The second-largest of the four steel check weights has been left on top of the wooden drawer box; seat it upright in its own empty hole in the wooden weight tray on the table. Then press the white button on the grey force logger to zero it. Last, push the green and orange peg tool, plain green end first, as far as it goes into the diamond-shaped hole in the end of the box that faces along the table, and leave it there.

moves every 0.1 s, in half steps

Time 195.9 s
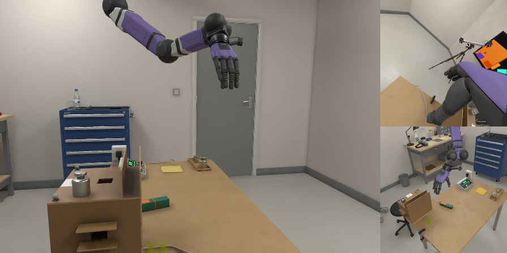C509 R531500466501600500518500402093t515490622i521603619m504605623r487605619l472601598e478464543

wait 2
Ri501500500r500493502l500498501
Ri502500500m501500500r500464501l501481507
Rm502500500r501442485l504457503
Rm502500500r503438464l509439482
Ri501500500r504460461l509451468
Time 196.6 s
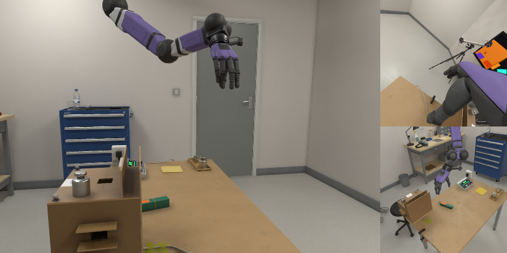C509 R531500466501600500518500402093t515490622i523603619m506605623r488549608l475560603e478464543

Rr503483471l507473470
Rl503492483
Rt500501500m500499500
R490504497500506496500t500509500i500492502m500491500r500499497l501500497
R473510491497516492500t500512500i500490503m500488500
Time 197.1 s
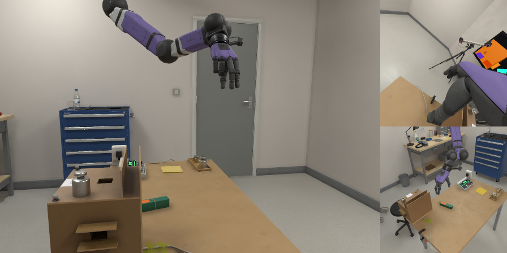C509 R530500466502600500516500401093t515492622i524602620m506603623r491532579l481532572e477465543

R448518484495524489500t500511500m500488500r500500499l501500499
R427526476492530485500t500511500i500492502m500488500
R408532472492532483500t500505500i500491501m500495500
R402532470494528485500t500503500i500495501m500495500
R398532471495526487500t500501500i500496500
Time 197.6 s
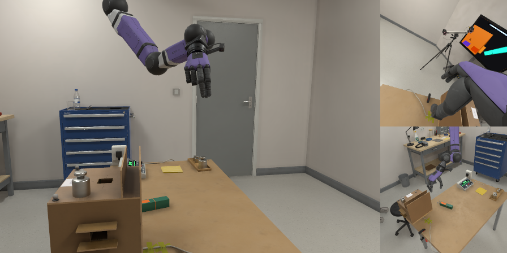C509 R510507460514599492490494401066t515506622i524587623m506588623r491531578l482532570e464478544

R398532471495526487500t500502500
R396532471495524487500t500503500
R396530471495522489500t500508499i500496500m500495499r500499498l501500499
R396530473495522490500t500501500i500501500m501500500r500500499l501500500
R398530473495522489500i500501500m500501500
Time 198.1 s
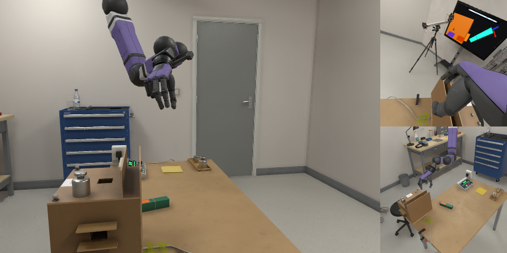C509 R482515452523596483467491406057t515512622i524584623m506584623r491531578l482532570e446490548

R396530473495522489500l500500501
R396530473495522489500m500501500
R398530473495522489500
R396532473495524489500
R398532471493524487500
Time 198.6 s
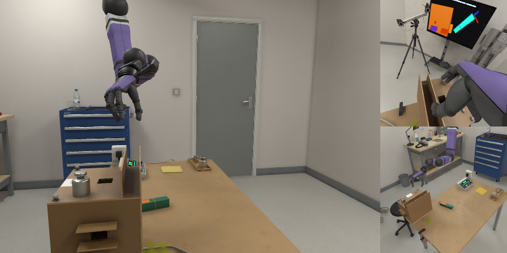C509 R454523445529592474447492416062t515509622i524586623m506586623r491531578l481532570e430497553

R400532469493524487500
R402536468495528487500
R410540466492530485500
R428542466492530485500
R452540469494528485500
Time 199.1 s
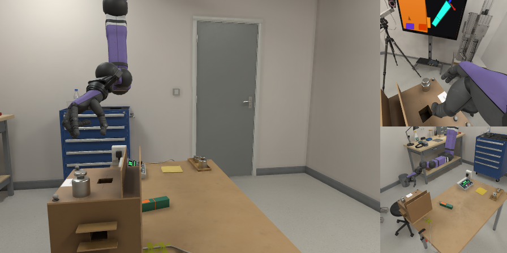C509 R430533436532586460426496432062t515509622i524586623m506586623r491531578l481532570e422499555

R479532470495524487500
R494528481495518490500
R501516488495512494500
hold
hold
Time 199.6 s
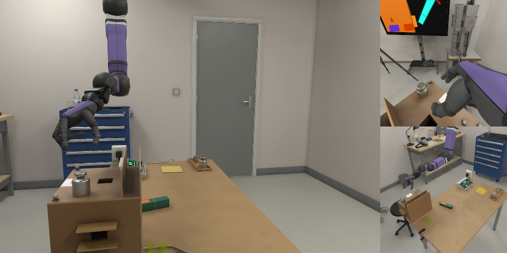C509 R427539430532582452417500444062t515509622i524586623m506586623r491531578l481532570e422497551

hold
hold
R508514479
R515530456
R520540440
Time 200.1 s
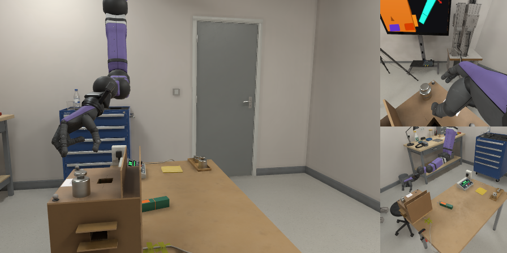C509 R429543424532582452417500444062t515509622i524586623m506586623r491531578l481532570e423495547

R520550440502500500500
R518548448
R516544460
R513540472
R510532479
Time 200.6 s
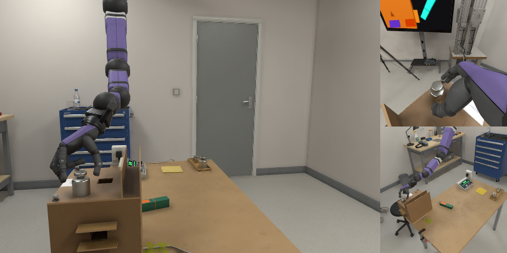C509 R433555412532582453417500444062t515509622i524586623m506586623r491531578l481532570e428485529

R508524485
R505518491
hold
R500504500
hold
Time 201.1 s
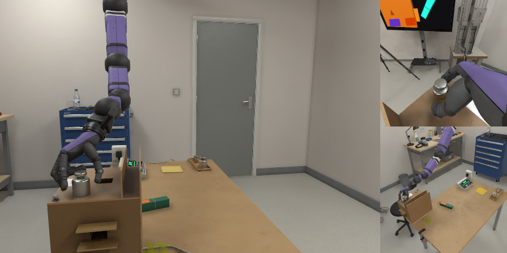C509 R434559411532582453417500444062t515509622i524586623m506586623r491531578l481532570e430480523

hold
hold
Rt500505500i500495500m500496500
Rt500513500i500487500m500488500
Ri500487500m500488500
Ri500488500m500488500
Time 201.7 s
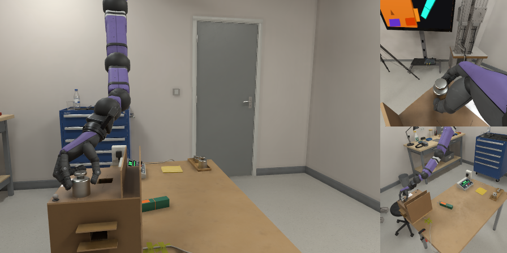C509 R434559411532582453417500444040t515520622i524574623m506575623r491531578l481532570e430480523

Ri500488500m500488500
Rt500499500i500501500m500491500
Rt500502498i499497499m500498498r500499499l501500499
Rt501514496i499495499m499496497r500499496l502499497
R502498502t501515496i499492498l502499496
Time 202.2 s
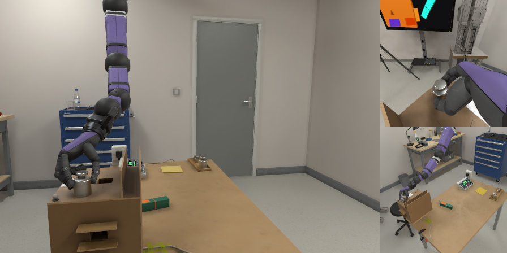C509 R434559410532582453417500444035t515521621i524571623m506571622r492531576l482531568e430480523

R500484500i499490499m500492498r500499496l502499496
R500466500t502517496i499486498m500488498r500499496l502499496
R500442496t503520495i499486498m500487497r500499496l501499496
R502424498t504523493i498485497m500487496r500499496l501499496
R506412503500502500500t504526492r500499496l501500497
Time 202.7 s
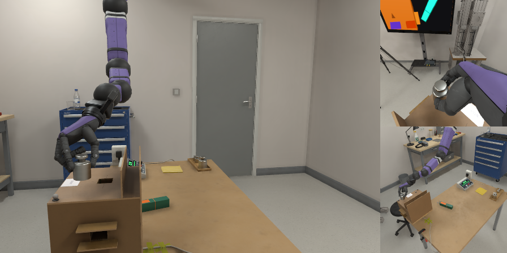C509 R434546411532582453417500444034t514520622i524569623m506569623r492529571l483530562e429485529

R517408510500504500500t505526492r500499496l501500497
R537424524500508500500r500499496
R550444535498508500500
R550458535500506500500r500500496l500501499
R533464525500504500500
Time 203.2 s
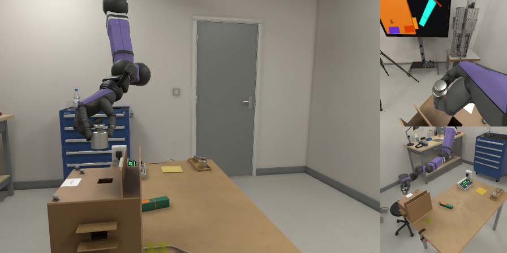C509 R444529418529582451414500449034t515520622i524569623m507569623r492528567l483530558e434487534

R519474508
Rr500500497l500501499
hold
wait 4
R500496498
hold
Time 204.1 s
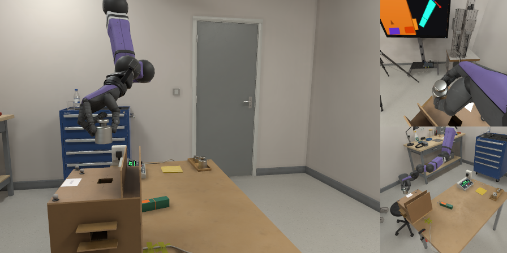C509 R446527419529582451414500449034t515520622i524569623m507569623r492529564l483531557e436487535

hold
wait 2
B497500502
B491500506
B484500510
B477500515
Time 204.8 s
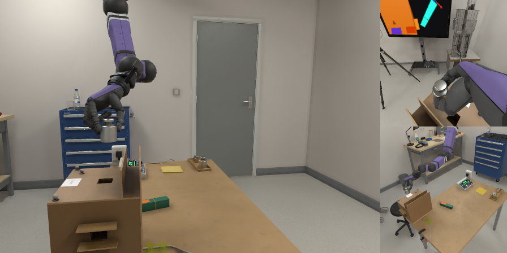C509 R448527424530582451415500447034t515520622i524569623m507569623r492529564l483531557e436487538

B471501519
B465501523
B459501526
B453503529
B448505532
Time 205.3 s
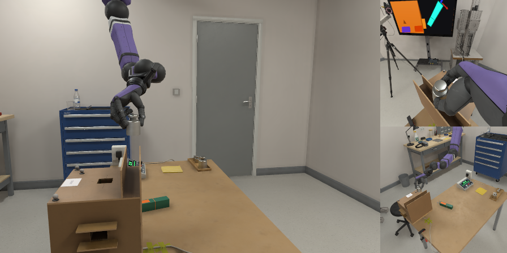C509 R460527450535582455420500439034t515520622i524569623m507569623r492529564l483531557e437487560

B444506535
B440508538
B436510540
B434512542
B432515543
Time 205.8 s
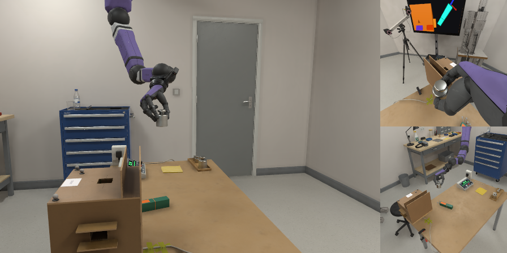C509 R476527493541582460430500428034t515520622i524569623m507569623r492529564l483531557e436487598

B431518544
B431521544
Rt505526492m499487495 B432523544
B433524544
B435526543
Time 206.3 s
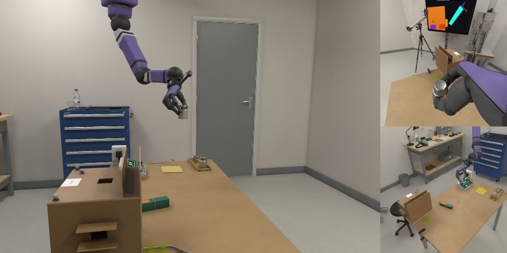C509 R493527547547582468443500418034t516520622i523569623m506568623r492529564l483531557e435487643

B438528542
B442529540
B446529538
B450528536
B455527533
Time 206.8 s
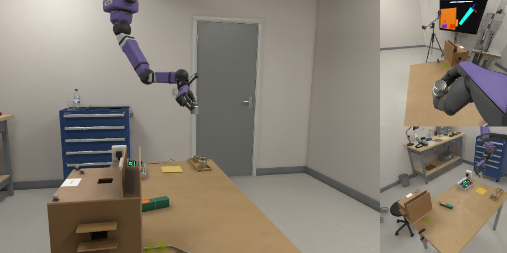C509 R505527596551582475456500410034t516520622i523569623m506568623r492529564l483531557e434487684

Rt502526492m500489496 B461526530
B466523527
B470520524
B476518519
B482515515
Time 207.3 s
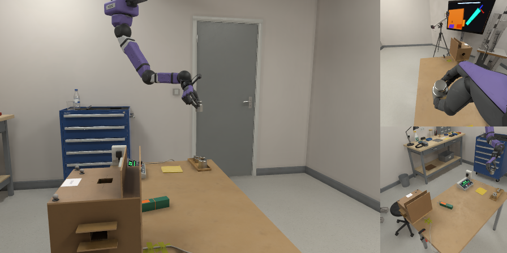C509 R512527627554582480464500407034t515520622i523569623m506568623r492529564l483531557e432487709

B487511511
B491506507
hold
hold
hold
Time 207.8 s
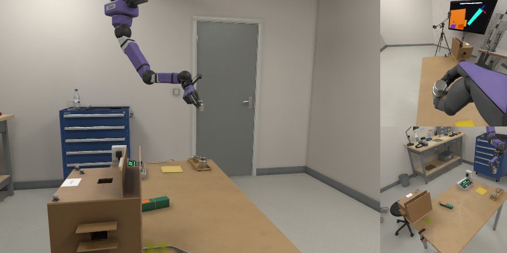C509 R513527632554582481466500406034t515520622i523569623m506568623r492529564l483531557e432487715

hold
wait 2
R500500500
R500506500e500508500
R500514500e500518500
R500522500e500528500
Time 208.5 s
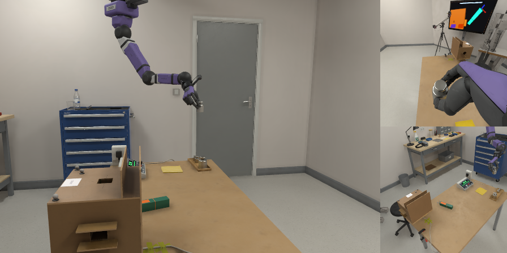C509 R513529632554582481466500406034t515520622i523569623m506568623r492529564l483531557e431489715

R500530500e500536500
R500540500e500540500
R500548500e498542499
R501548498e498542499
R501540498e500542500
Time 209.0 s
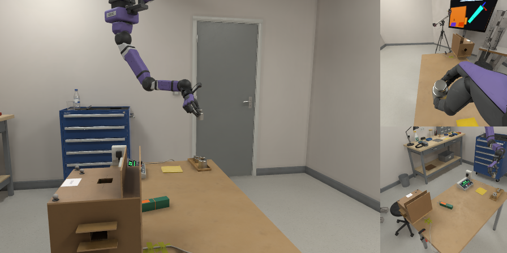C509 R513542632554582481466500406034t515520622i523569623m506568623r492529564l483531557e431499715

R500538500e500542500
R500536500e500542500
R500538500e500542500
R501538498t502525493i499486497m500488496e500542500
R500540500e500542500
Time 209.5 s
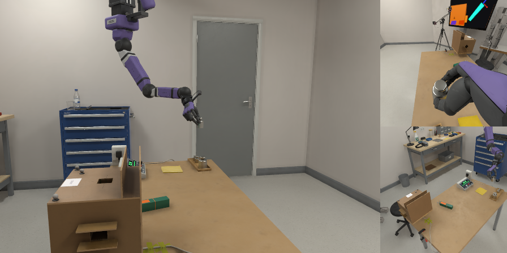C509 R513553632554582481466500406034t515520622i524569623m506568623r492529564l483531557e431511715

R500538500e500542500
R500538500e500542500
R501536498e500540500
R500536500e500540500
R500538500e500540500
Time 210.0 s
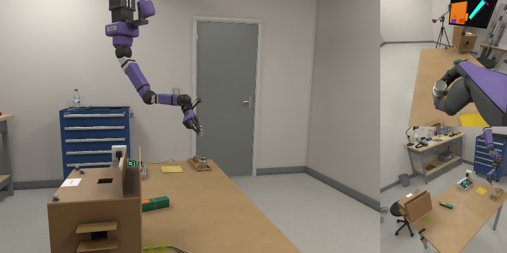C509 R513564632554582481466500406034t514520622i524568623m506568623r492529564l483531557e431522715

R500536500t504526492e500540500
R500538500e500540500
R501534498e500540500
R500536500e500540500
R501536498e500540500
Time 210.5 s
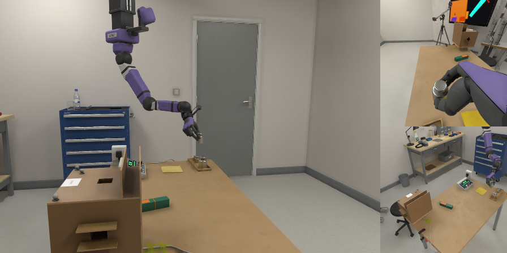C509 R513575632554582481466500406034t514520622i524568623m506568623r492529564l483531557e431533715

R500538500e500540500
R500538500e500540500
R500536500t505526492e500540500
R500536500e500540500
R501536498e500540500
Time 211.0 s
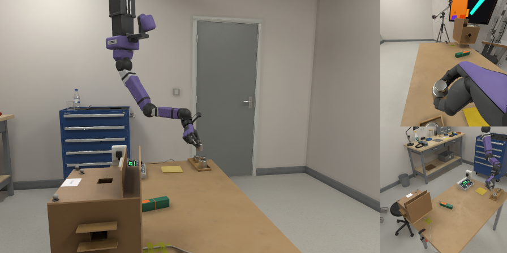C509 R513586632554582481466500406034t515519622i524568623m506568623r492529564l483531557e431544715

R501534498e500540500
R500526500e503540499
R500518500e502532501
Re500516500
R501500498
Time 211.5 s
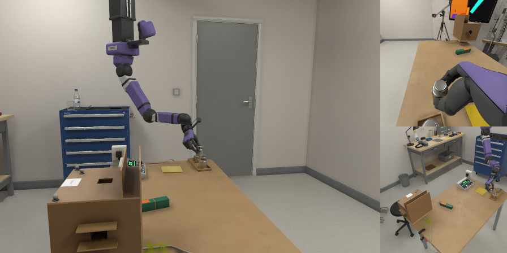C509 R513593632554582481466500406034t515519622i524568623m506568623r492529564l483531557e432553715

hold
hold
hold
R507482526498504492500
R511464555497508483500
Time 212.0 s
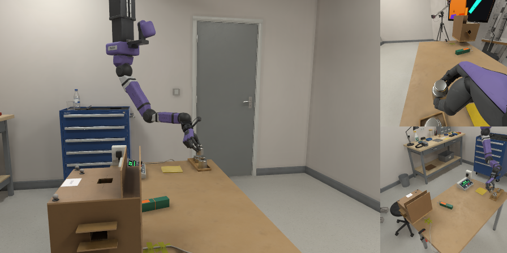C509 R514590636557579479464501407034t515519622i524568623m506568623r492529564l483531557e431553717

R516452580495508478500
R519450587495506478500
R525476593500506486500
R526512594504508498500
R522540572507508512500
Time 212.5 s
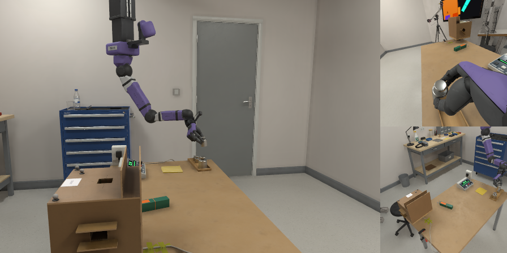C509 R520586660563573474458504409034t515519622i524568623m506568623r492529564l483531557e432555728

R515552546506510521500
R510542521503508521500
R506526509502506518500
hold
R500500500
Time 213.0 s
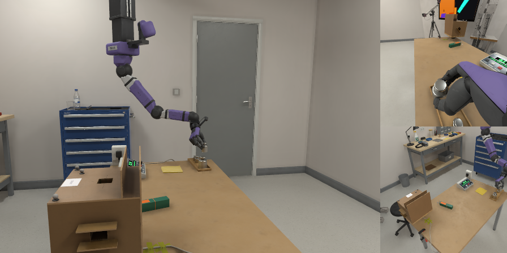C509 R521595664551582473453500412034t515519622i524568623m506568623r492529564l483531557e442548731

hold
R500498500
hold
hold
hold
R484508499
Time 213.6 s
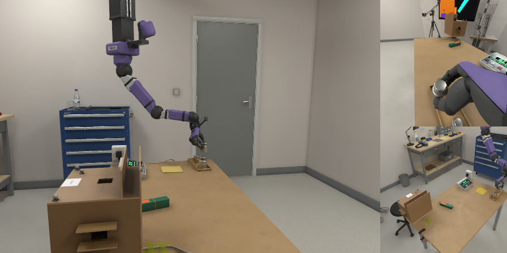C509 R521595664551582473453500412034t515519622i524568623m506568623r492529564l483531557e442548731

R468522501
R464544500
R476554501
R487556501
R494552501
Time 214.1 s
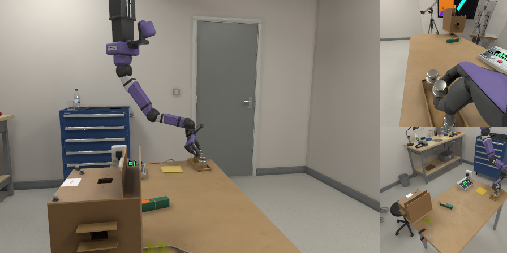C509 R514608664551582473453500412034t515519622i524568623m506568623r492529564l483531557e435553731

R500540500
R502530501
R500524500
R500518500
R500514500
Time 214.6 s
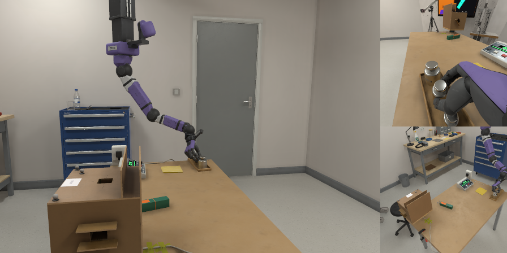C509 R514616664551582473453500412034t515519622i524568623m506568623r492529564l483531557e435553731

R500510500
Rt504526492i497486496
R500504500
hold
Rt503525493
R500506500t502519495i499489498m500491497
Rt501507499i500496500m500497499
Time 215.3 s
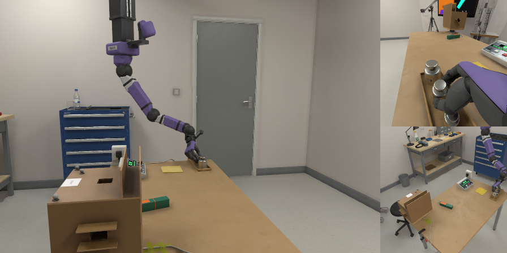C509 R514617664551582473453500412034t516519622i524569623m506568623r492529564l483531557e435553731

Rt500499500i500501500m500501500r500500499
Rt500498500i499502500m500502500r500500501
Rt500497500i499503500m500503500r499500500
Rt500496500i500504500m500504500r500500499
Rt499492500i500511500m500513500r500501506l500499505
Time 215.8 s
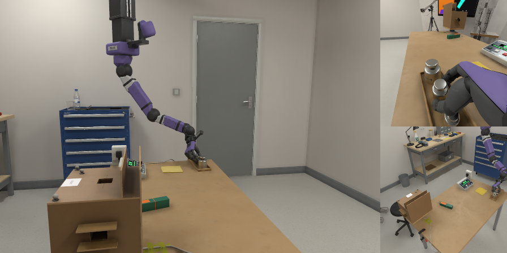C509 R514617664551582473453500412043t517515622i524573623m506573623r492529565l483531557e435553731

Rt499496500m500511500l500499507
Rl500500506
Rt499501500r499500503l500501504
R500496500r499501503l499502505
R500480500r499501503
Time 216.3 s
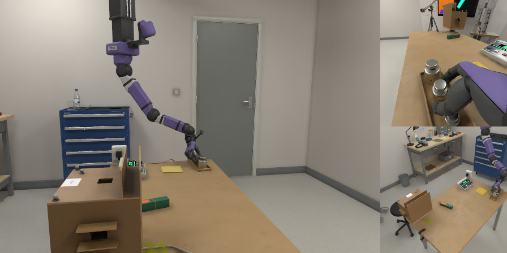C509 R514617664551582473453500412055t515512622i524582623m506582623r492530573l482531565e435553731

R500462500r500501503l500502504
R500442500500498500500r500501503
R498430499497494501500r500501503
R487434491492482504500l500500501
R473446480487472508500l500500501
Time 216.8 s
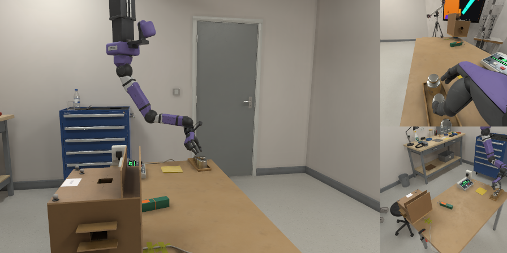C509 R512600663551582475461496408055t515512622i523582623m506582623r491531577l482533568e431556731

R451458465484472513500l500500503
R438466456482474517500
R426474449481478521500l500500501
R415480444482482524500l501500501
R414482441483486525500
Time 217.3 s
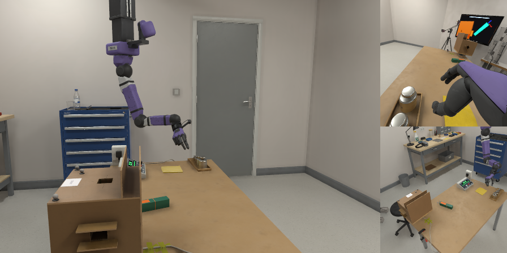C509 R492592650541587472484476404055t515512622i523582623m506582623r491532578l482533570e413563729

R413486443484490528500
R415486444484492528500
R413486443486494529500
R414486441486494532500
R419486442486494532500
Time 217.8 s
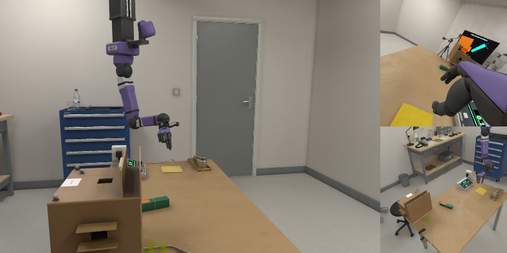C509 R468588634518591463501462407055t515512622i523582623m506582623r491532578l482532571e403566728

R421490445488494533500
R425492450490494534500
R434496454493494536500
R445500459495492537500
R455506466496490536500
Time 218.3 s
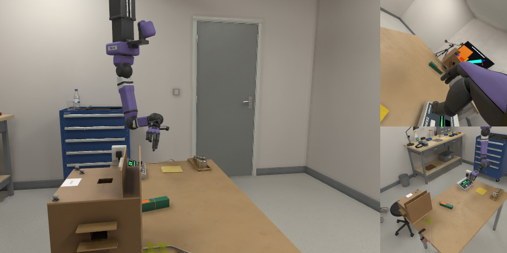C509 R449587622490590457521460411055t515512622i523582623m506582623r491532578l482532571e399566726

R463512473497490534500
R473518480501490532500
R482522483503490528500
R489520488502492523500
R493516493502494516500
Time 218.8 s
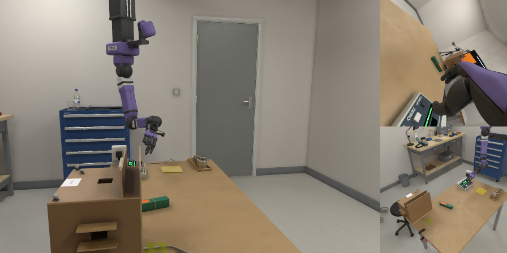C509 R442592617471585456538468413055t515512622i523582623m506582623r491532578l482532571e400566724

R497508498502496508500
R500502500
hold
hold
hold
R489522498
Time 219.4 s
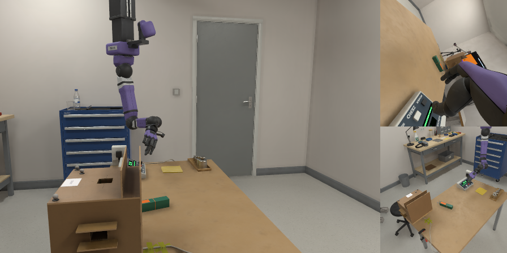C509 R442593617470585456540470414055t515512622i523582623m506582623r491532578l482532571e400566723

R477542495
R472550491
R481548490
R485542490
R488534492
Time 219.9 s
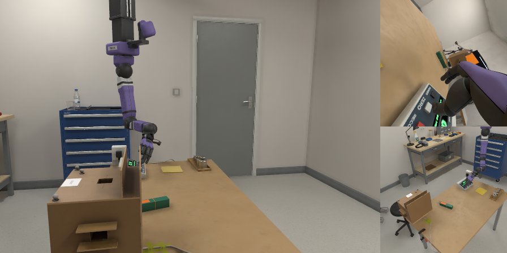C509 R436606615469585456540470413055t515512622i523582623m506582623r491532578l482532571e396567725

R490524493
R494520494
R495516497
R495510497
R497506498
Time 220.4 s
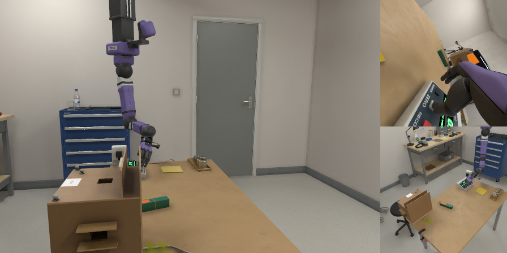C509 R435609614470585456540470413054t515513622i523582623m506582623r491532578l482532571e395567725

hold
hold
R506482502
R515460503501500498500
R519444503504498493500
R514442504510496488500
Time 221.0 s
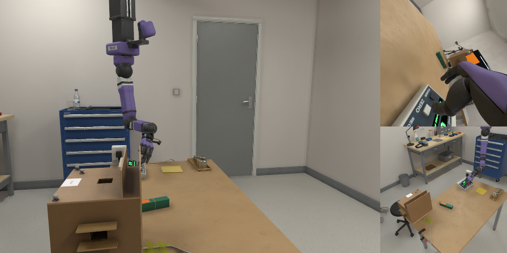C509 R438602614472586458540470413055t515512622i523582623m506583623r491532578l482532571e396567724

R498464503518496483500
R484490502520496480500
R477492506518496483500
R477484509513496487500
R488486504507498493500
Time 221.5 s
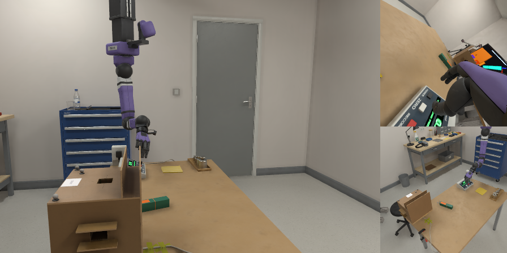C509 R435596616487595471539478411055t515512622i523582623m506583623r491532578l482532571e393567725

hold
hold
R500500500
hold
R500496500
R500488500e500490500
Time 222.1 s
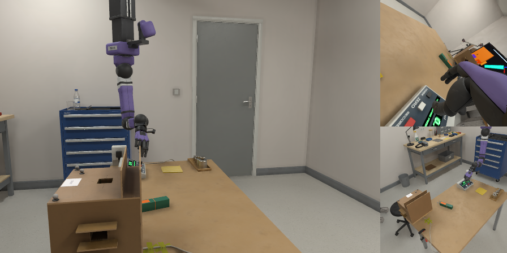C509 R435595616488595472539479410055t515512622i523582623m506583623r491532578l482532571e392567725

R500476500e500474500
R500464500e500462500
R500454500e500458500
R500448500e501458498
R500452500e501458498
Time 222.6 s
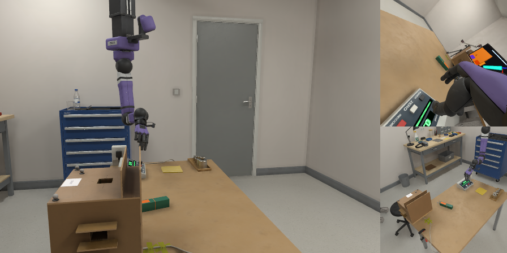C509 R435585616488595472539479411055t515512622i523582623m506583623r491532578l482532571e393558725

R500456500e501458498
R500458500e500458500
R501458498e500458500
R500458500e500458500
R500460500e500458500
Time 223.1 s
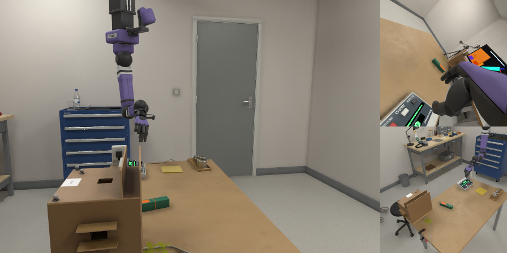C509 R435573616488595472539479410055t515512622i523582623m506583623r491532578l482532571e393546725

R500460500e499458502
R500460500e499458502
R500456500e500458500
R500458500e500458500
R500460500e500458500
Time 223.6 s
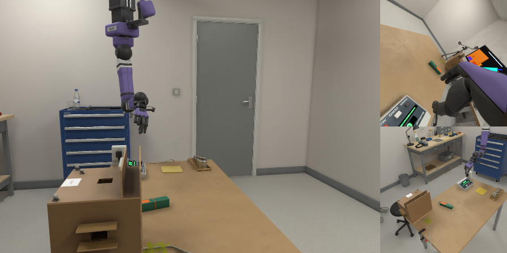C509 R435561616488595472539478410055t515512622i523582623m506583623r491532578l482532571e393535725

R500466500e498460503
R500476500e498466503
Re498482503
hold
hold
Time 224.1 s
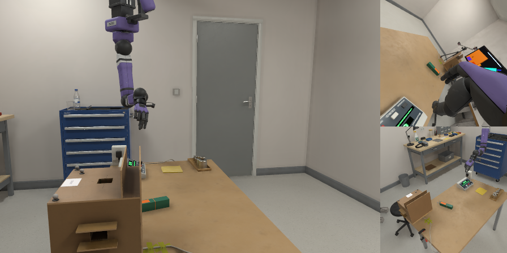C509 R435557616488595472539479410055t515512622i523582623m506583623r491532578l482532571e392528725

hold
hold
B502499500
B506495500
B513489500
B520484500
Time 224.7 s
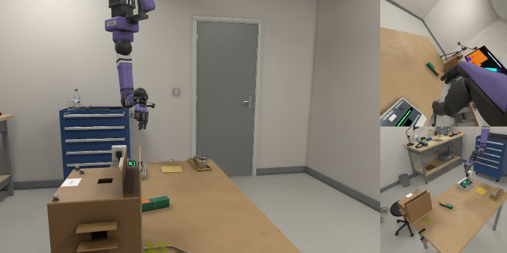C509 R435557613488595472539479410055t515512622i523582623m506583623r491532578l482532571e393528722

B527478500
B533473500
B538468500
B543464500
B547462499
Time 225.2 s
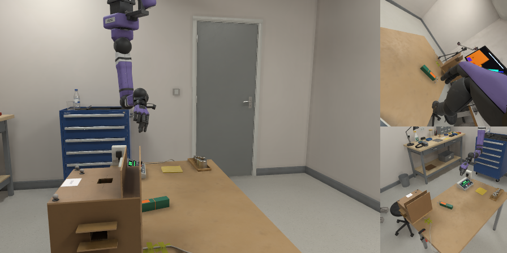C509 R440557589488595472539478410055t515512622i523582623m506583623r491532578l482532571e397528698

B550459499
B551457500
B553456500
B554456500
B553457500
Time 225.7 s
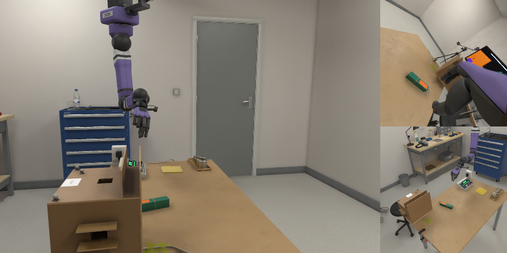C509 R447556553488595472539478410055t515512622i523582623m506583623r491532578l482532571e404528662

B550458500
B548460500
B545463500
B540467500
B535471500
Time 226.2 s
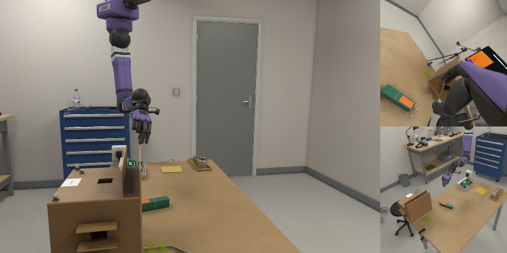C509 R453556520488595472539478410055t515512622i523582623m506583623r491532578l482532571e411528629

B529476500
B523481500
B516487500
B509492500
hold
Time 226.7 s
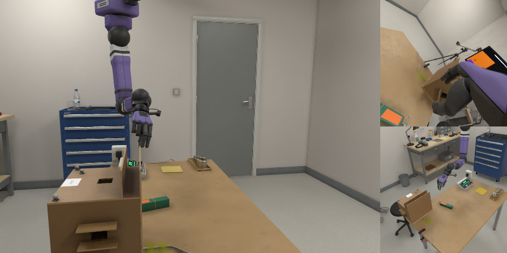C509 R456556506488595472539478410055t515512622i523582623m506583623r491532578l482532571e413528615

hold
hold
hold
hold
R494520501507498493500
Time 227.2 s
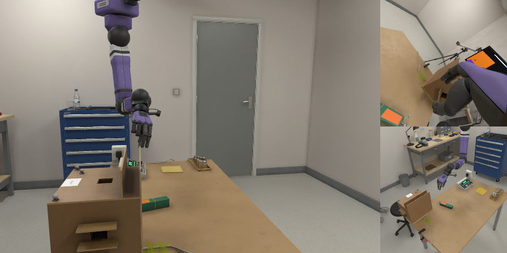C509 R455556506488595472539478410055t515512622i523582623m506583623r491532578l482532571e413528615

R487542501514496485500
R479562503519496482500
R478570505522496478500
R474580507523494477500
R471584507524494475500
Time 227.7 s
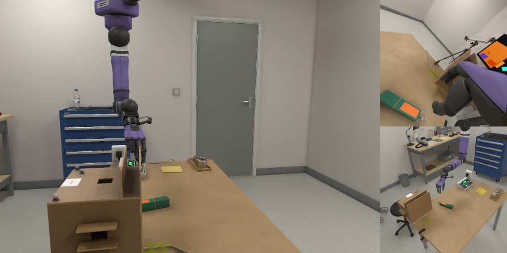C509 R451573507505599488540487409055t515512622i523582623m506583623r491532578l482532571e408528615

R471586507525494476500
R472586506525494476500
R480578506523494477500
R488568507519496479500
R497554505515498484500
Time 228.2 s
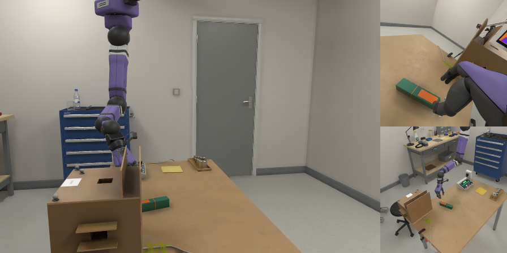C509 R446595510526596510543497410055t515512622i523582623m506583623r491532578l482532571e405526604

R502542504511498491500
R503522499506498494500
R502508501
hold
hold
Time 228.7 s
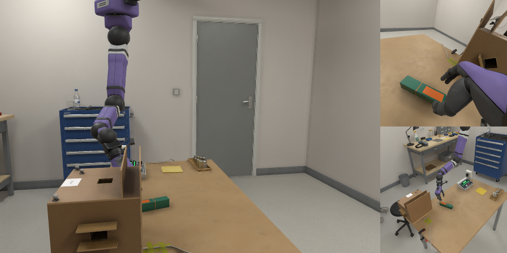C509 R447601511531594515544500410055t515512622i523582623m506583623r491532578l482532571e404525599

hold
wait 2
R499500502
R499502502
hold
R498500499
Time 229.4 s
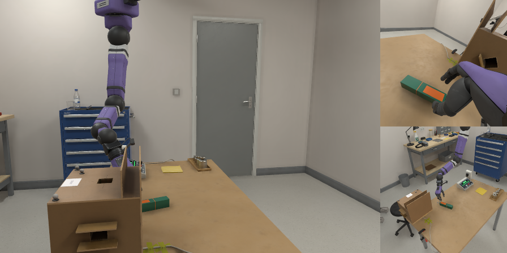C509 R447601511531594515544500410055t515512622i523582623m506583623r491532578l482532571e404525599

hold
hold
R513522499
R526544498
R528556497
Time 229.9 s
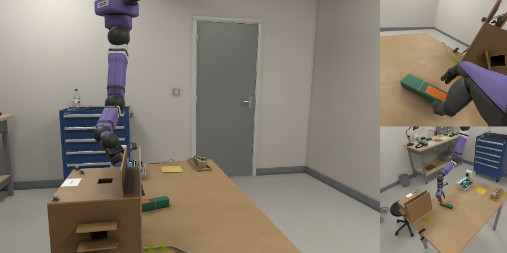C509 R450607511531594515544500410055t515512622i523582623m506583623r491532578l482532571e405524596

R519560496
R511556498
R506544499
R502534501
R500526500
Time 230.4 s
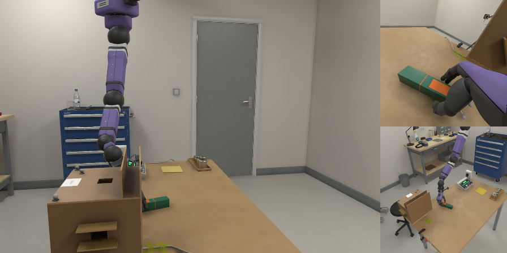C509 R452620510531594515544500410055t515512622i523582623m506583623r491532578l482532571e407518584

R500514500
hold
hold
hold
Rt500504500i500498500m500496500
Rt500512500i500490500m500488500
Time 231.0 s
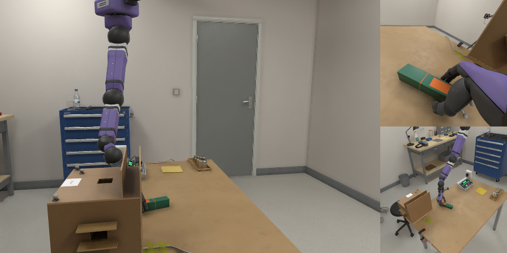C509 R452621510531594515544500410054t515513622i523582623m506582623r491532578l482532571e408517581

Ri500490500m500488500
Ri500491500m500488500
Rt500504500i500493500m500492500
Rt500491500i500493500m500500499
Rt500500499i500497500m500497499
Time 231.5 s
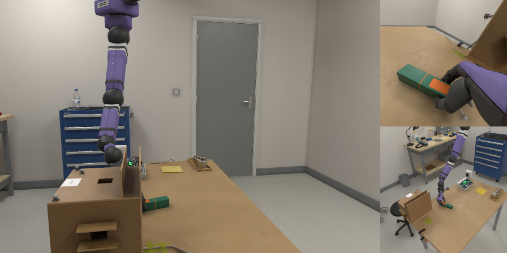C509 R452621510531594515544500410034t515520623i524570623m507569624r491532578l482532571e408517581

Rt501512497i500495499m500493498r500499498l500500499
Rt502524493i499490497m499488496r500499496l501499496
Rt503528491i498485496m499486495
R500496500r500499496l502499496
R501482498t503527491i498485496m499485494r500499496l502500496
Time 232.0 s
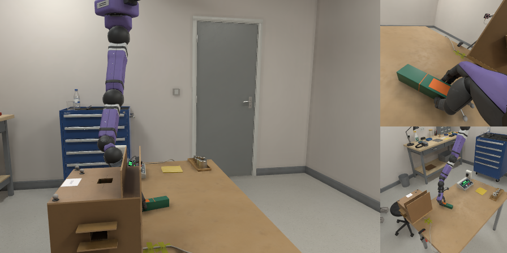C509 R452621510531594515544500410030t515522622i523567623m506567623r492531575l483531566e407517582

R500464500r500499496l502500496
R499450502501506498500r500499496l501499496
R497446501504512498500m500486495r500499496l500499496
R496454499511522495500
R494464498514530493500t502528491r500499496l500500497
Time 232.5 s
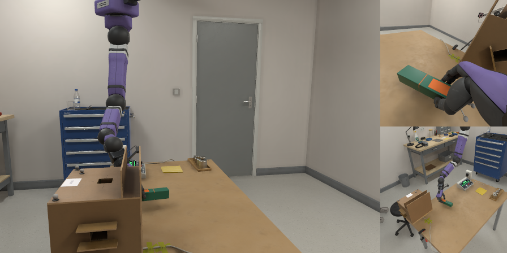C509 R452609510534593515535503406030t515522622i523567623m506567623r492529570l483530560e407524596

R488474500515532491500r500499496
R487478498515532491500
R482478498515534491500r500500496l501501499
R481480500517534492500
R477482502517534492500
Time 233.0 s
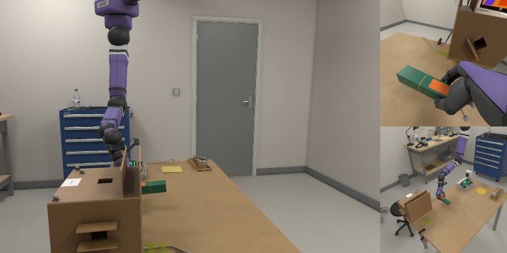C509 R448602511546587516505516401030t514522622i523567623m506567623r492528565l483531557e406526604

R476480501514534493500
R473484504514532493500
R472484503515532491500
R470482502515534491500
R470482506516534494500
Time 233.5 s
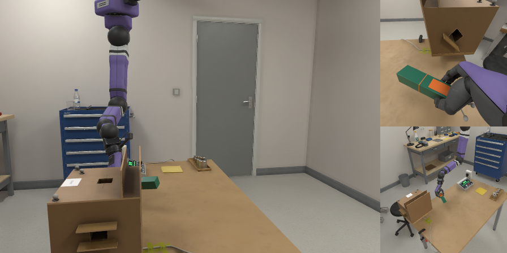C509 R441597511558581512476530408030t514522622i523567623m506567623r492528565l484531557e405527609

R470482506516532494500
R471482505515532491500
R471484505515534491500
R470484506516534494500
R471484505516532494500
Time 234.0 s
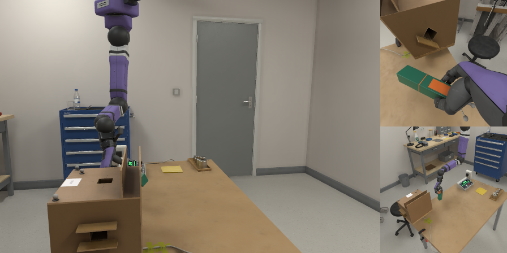C509 R433592513566575503451546425030t514522622i523567623m506567623r492528565l484531557e404528613

R473482501515532491500
R476484501515534491500
R477484499514534493500
R479486498514532493500
R482486495515532491500
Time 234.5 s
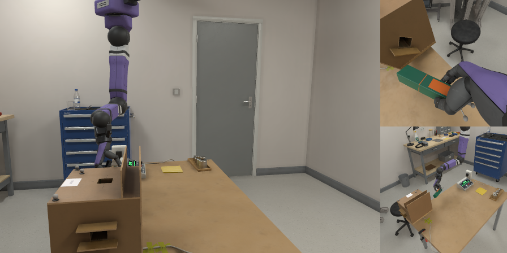C509 R427588513571570492436559451030t514522622i523567623m506567623r492528565l484531557e404528613

R487488491517532492500
R491490489517532492500
R495492485514530493500
R498496484512528493500
R503498485511522495500
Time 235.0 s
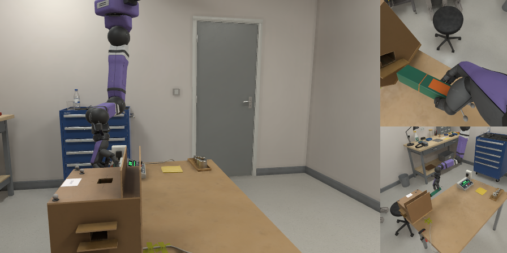C509 R424585509572567480430569480030t514522622i523567623m506567623r492528565l484531557e403527606

R500498488507516497500
R500498493504508498500
hold
hold
hold
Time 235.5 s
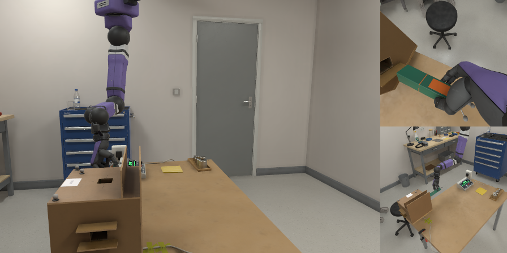C509 R425585507571566477430571488030t514522622i523567623m506567623r492528565l484531557e403526603

hold
Rt504528491m499485494r500501498
R501498498
hold
hold
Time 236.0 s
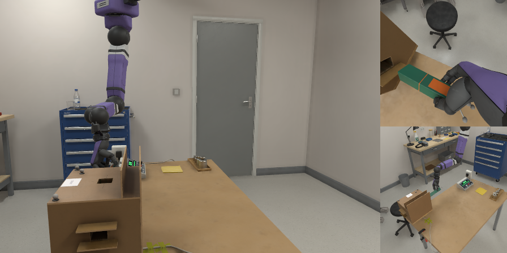C509 R425585507571566478430571488030t516521622i523567623m506566623r492529565l484531557e403526603

hold
R502500487497500501500
R503502473494500501500t501528490
R509502465496500502500
R510502463496500502500
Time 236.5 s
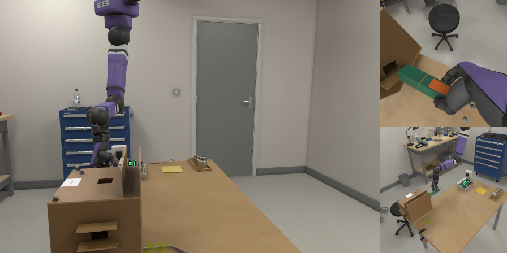C509 R426586502571567476430570486030t515521622i523567623m506566623r492529565l484531557e403525601

R513504466
R513506473
R513504477
R508502481
R504502491
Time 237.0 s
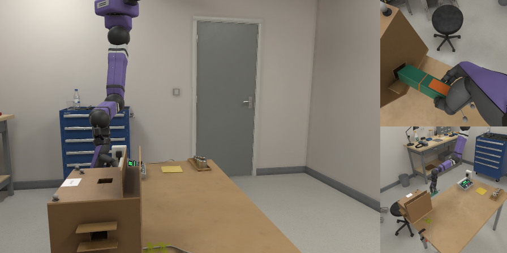C509 R429587495570567476429569486030t515521622i523567623m506566623r492529565l484531557e405523594

R502500497
hold
hold
hold
R501496498
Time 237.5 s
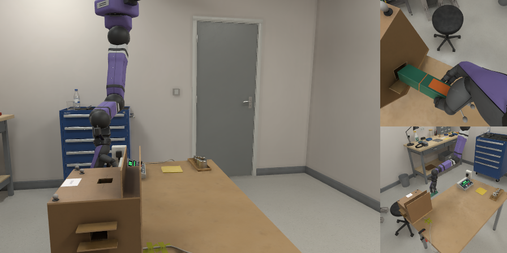C509 R429587495570567476429569486030t515521622i523567623m506566623r492529565l484531557e405523594

R502494497
R502496489
R503498485t500528491i499486497
R504498483
R506496480
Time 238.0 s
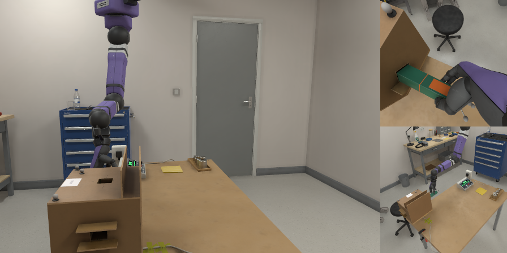C509 R429587493570567476429569486030t513522622i524567623m506567623r492529565l484531557e405522592

hold
Rt504527491m500484493
Rt507527491
hold
hold
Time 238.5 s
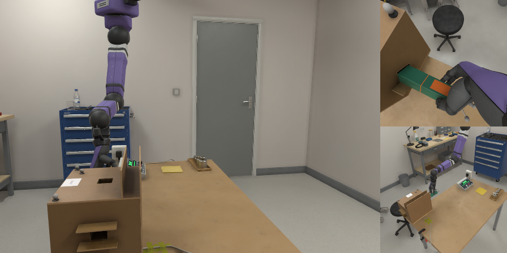C509 R429587492570567476429569486030t511522622i524567623m506567623r492529565l484531557e405522591

R502494497t508527491i498485496
R501494506
R500498512
R496500517
hold
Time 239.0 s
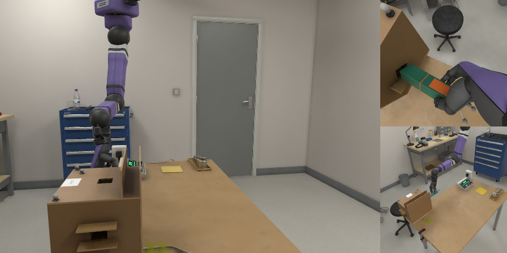C509 R429587495570567476429569486030t515521622i524568623m506566622r492529565l484531557e405523594

hold
hold
hold
hold
R502492501
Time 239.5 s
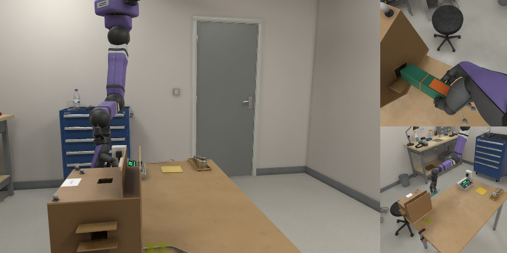C509 R429587495570567476429569485031t515521622i524568623m506566622r492529565l484531557e405523594

R503488502
hold
R503498499m500486494
hold
hold
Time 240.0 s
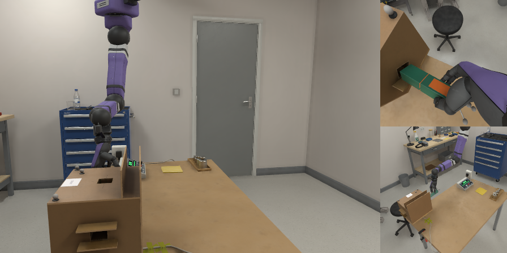C509 R430585495570567476429569486031t516521622i524568623m507566622r492529565l484531557e405523594

hold
R497496501
R496492499
hold
hold
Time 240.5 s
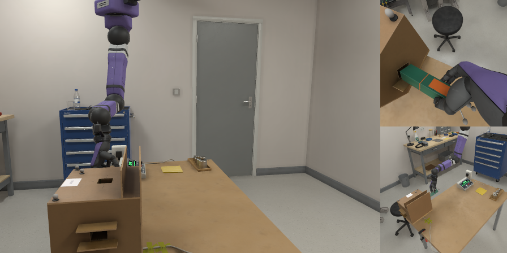C509 R429584495570567476429569485030t516521622i524568623m507566622r492529565l484531557e405523594

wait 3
R499500497
R501502496
R501500491
R502500489
R502500487
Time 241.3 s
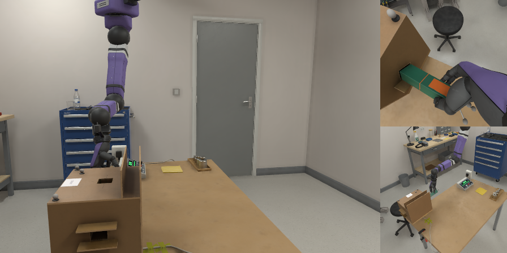C509 R429585493570567476429569485030t516521622i524568623m507566622r492529565l484531557e405523593

R502500487
R503498485
R503498485
hold
hold
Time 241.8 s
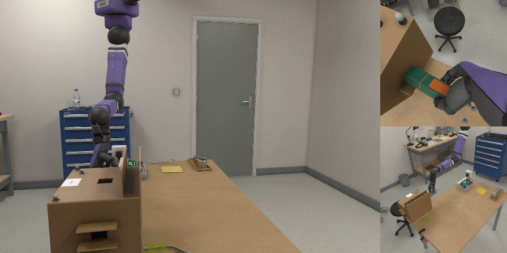C509 R430585490570567476429569485031t516521622i524568623m507566622r492529565l484531557e405521589

hold
hold
R502502487498500499500
R505504474496498499500
R507504464493496500500
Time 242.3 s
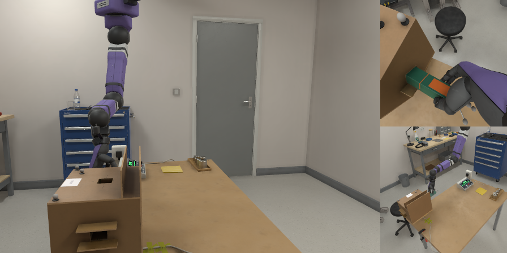C509 R430585487571566475430569484031t516521622i524568623m507566622r492529565l484531557e405520587

R507506464493498500500
R507504464494498498500
R506504468496498499500
R503502473496498499500
R503502481496498499500t501528490m499487495
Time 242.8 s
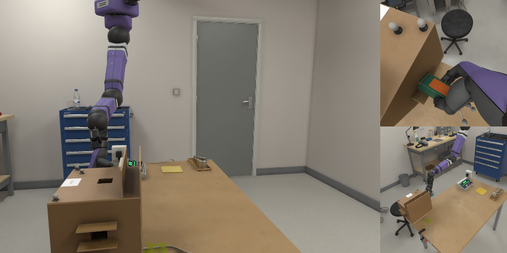C509 R432587479572564474431569479031t516521622i524568623m507566622r492529565l484531557e406516580

R501502484
R504500486
R504496486
R508496488496500499500
hold
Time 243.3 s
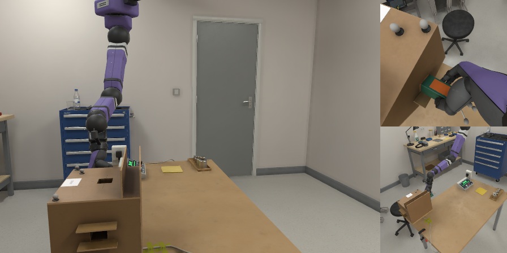C509 R431588477572564473430569478030t513521622i524567623m507566622r492529565l484531557e406515578

R507494490
R507496490t504522494i498489498m499490497
Rt501508499i499496500m500496499r500500499
Rt500499500i500501500m500501500r500500501l499500500
Rt500498500i501502500m501502500r499500500l499500500
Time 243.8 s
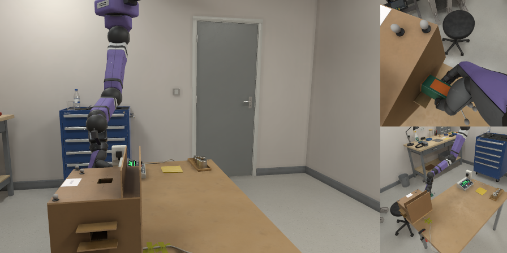C509 R431588477572564473431568478033t513520622i523569623m507567623r492529565l483531557e407515578

Rt501497500i501503500m500503500r500500499l501500500
Rt501496500i500503500m500504500r500500499l501500500
Rt501490500i500513500m500514500r500500503l500499505
Rt501492500i500515499m500514500l499500509
Rt501495500i500513499m500510500r499502509l500499509
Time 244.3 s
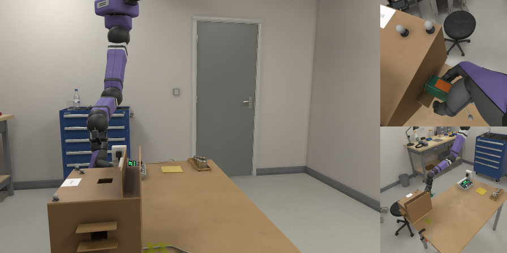C509 R432587476572564473431568477054t514512622i524582623m507580623r492529568l483531560e407515577

Ri500504499l500501508
R496498502i500499500r499501506
R486488510i500497500r500501503l500502504
R472478520r500501503
R457468529l500501502
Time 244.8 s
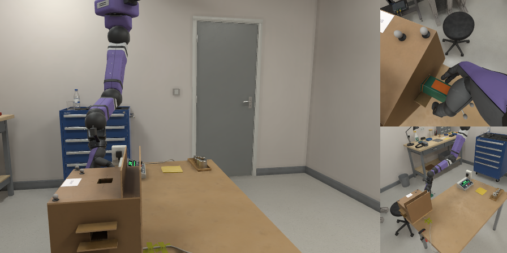C509 R429585478572564472431568477059t515510622i524584623m507584623r492531577l482532569e405517581

R448458535l500501502
R441454542
R439456549
R449464545
R464472536
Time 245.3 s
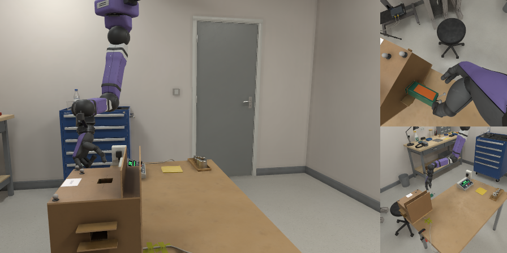C509 R415573490572564472430568477058t515511622i524584623m507584623r492532578l482533570e398522591

R482486520503498499500
R493496507
hold
hold
hold
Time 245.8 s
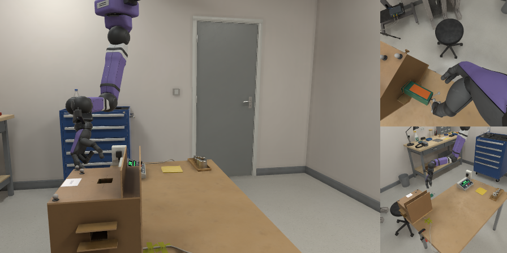C509 R412571493572564473431568478058t515511622i524584623m507584623r492532578l482533570e396521591

hold
hold
hold
hold
hold
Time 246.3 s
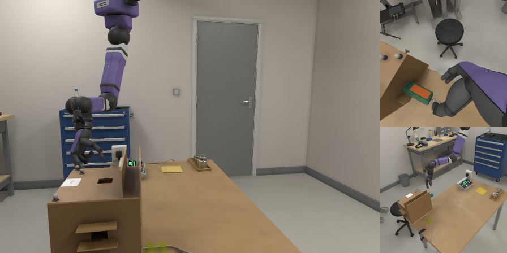C509 R412571492572564473431569478058t515511622i524584623m507584623r492532578l482533570e396521591

hold
hold
hold
hold
hold
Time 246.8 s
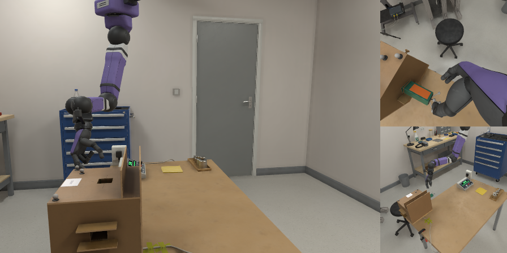C509 R412571492572564473431569478058t515511622i524584623m507584623r492532578l482533570e396521591

done
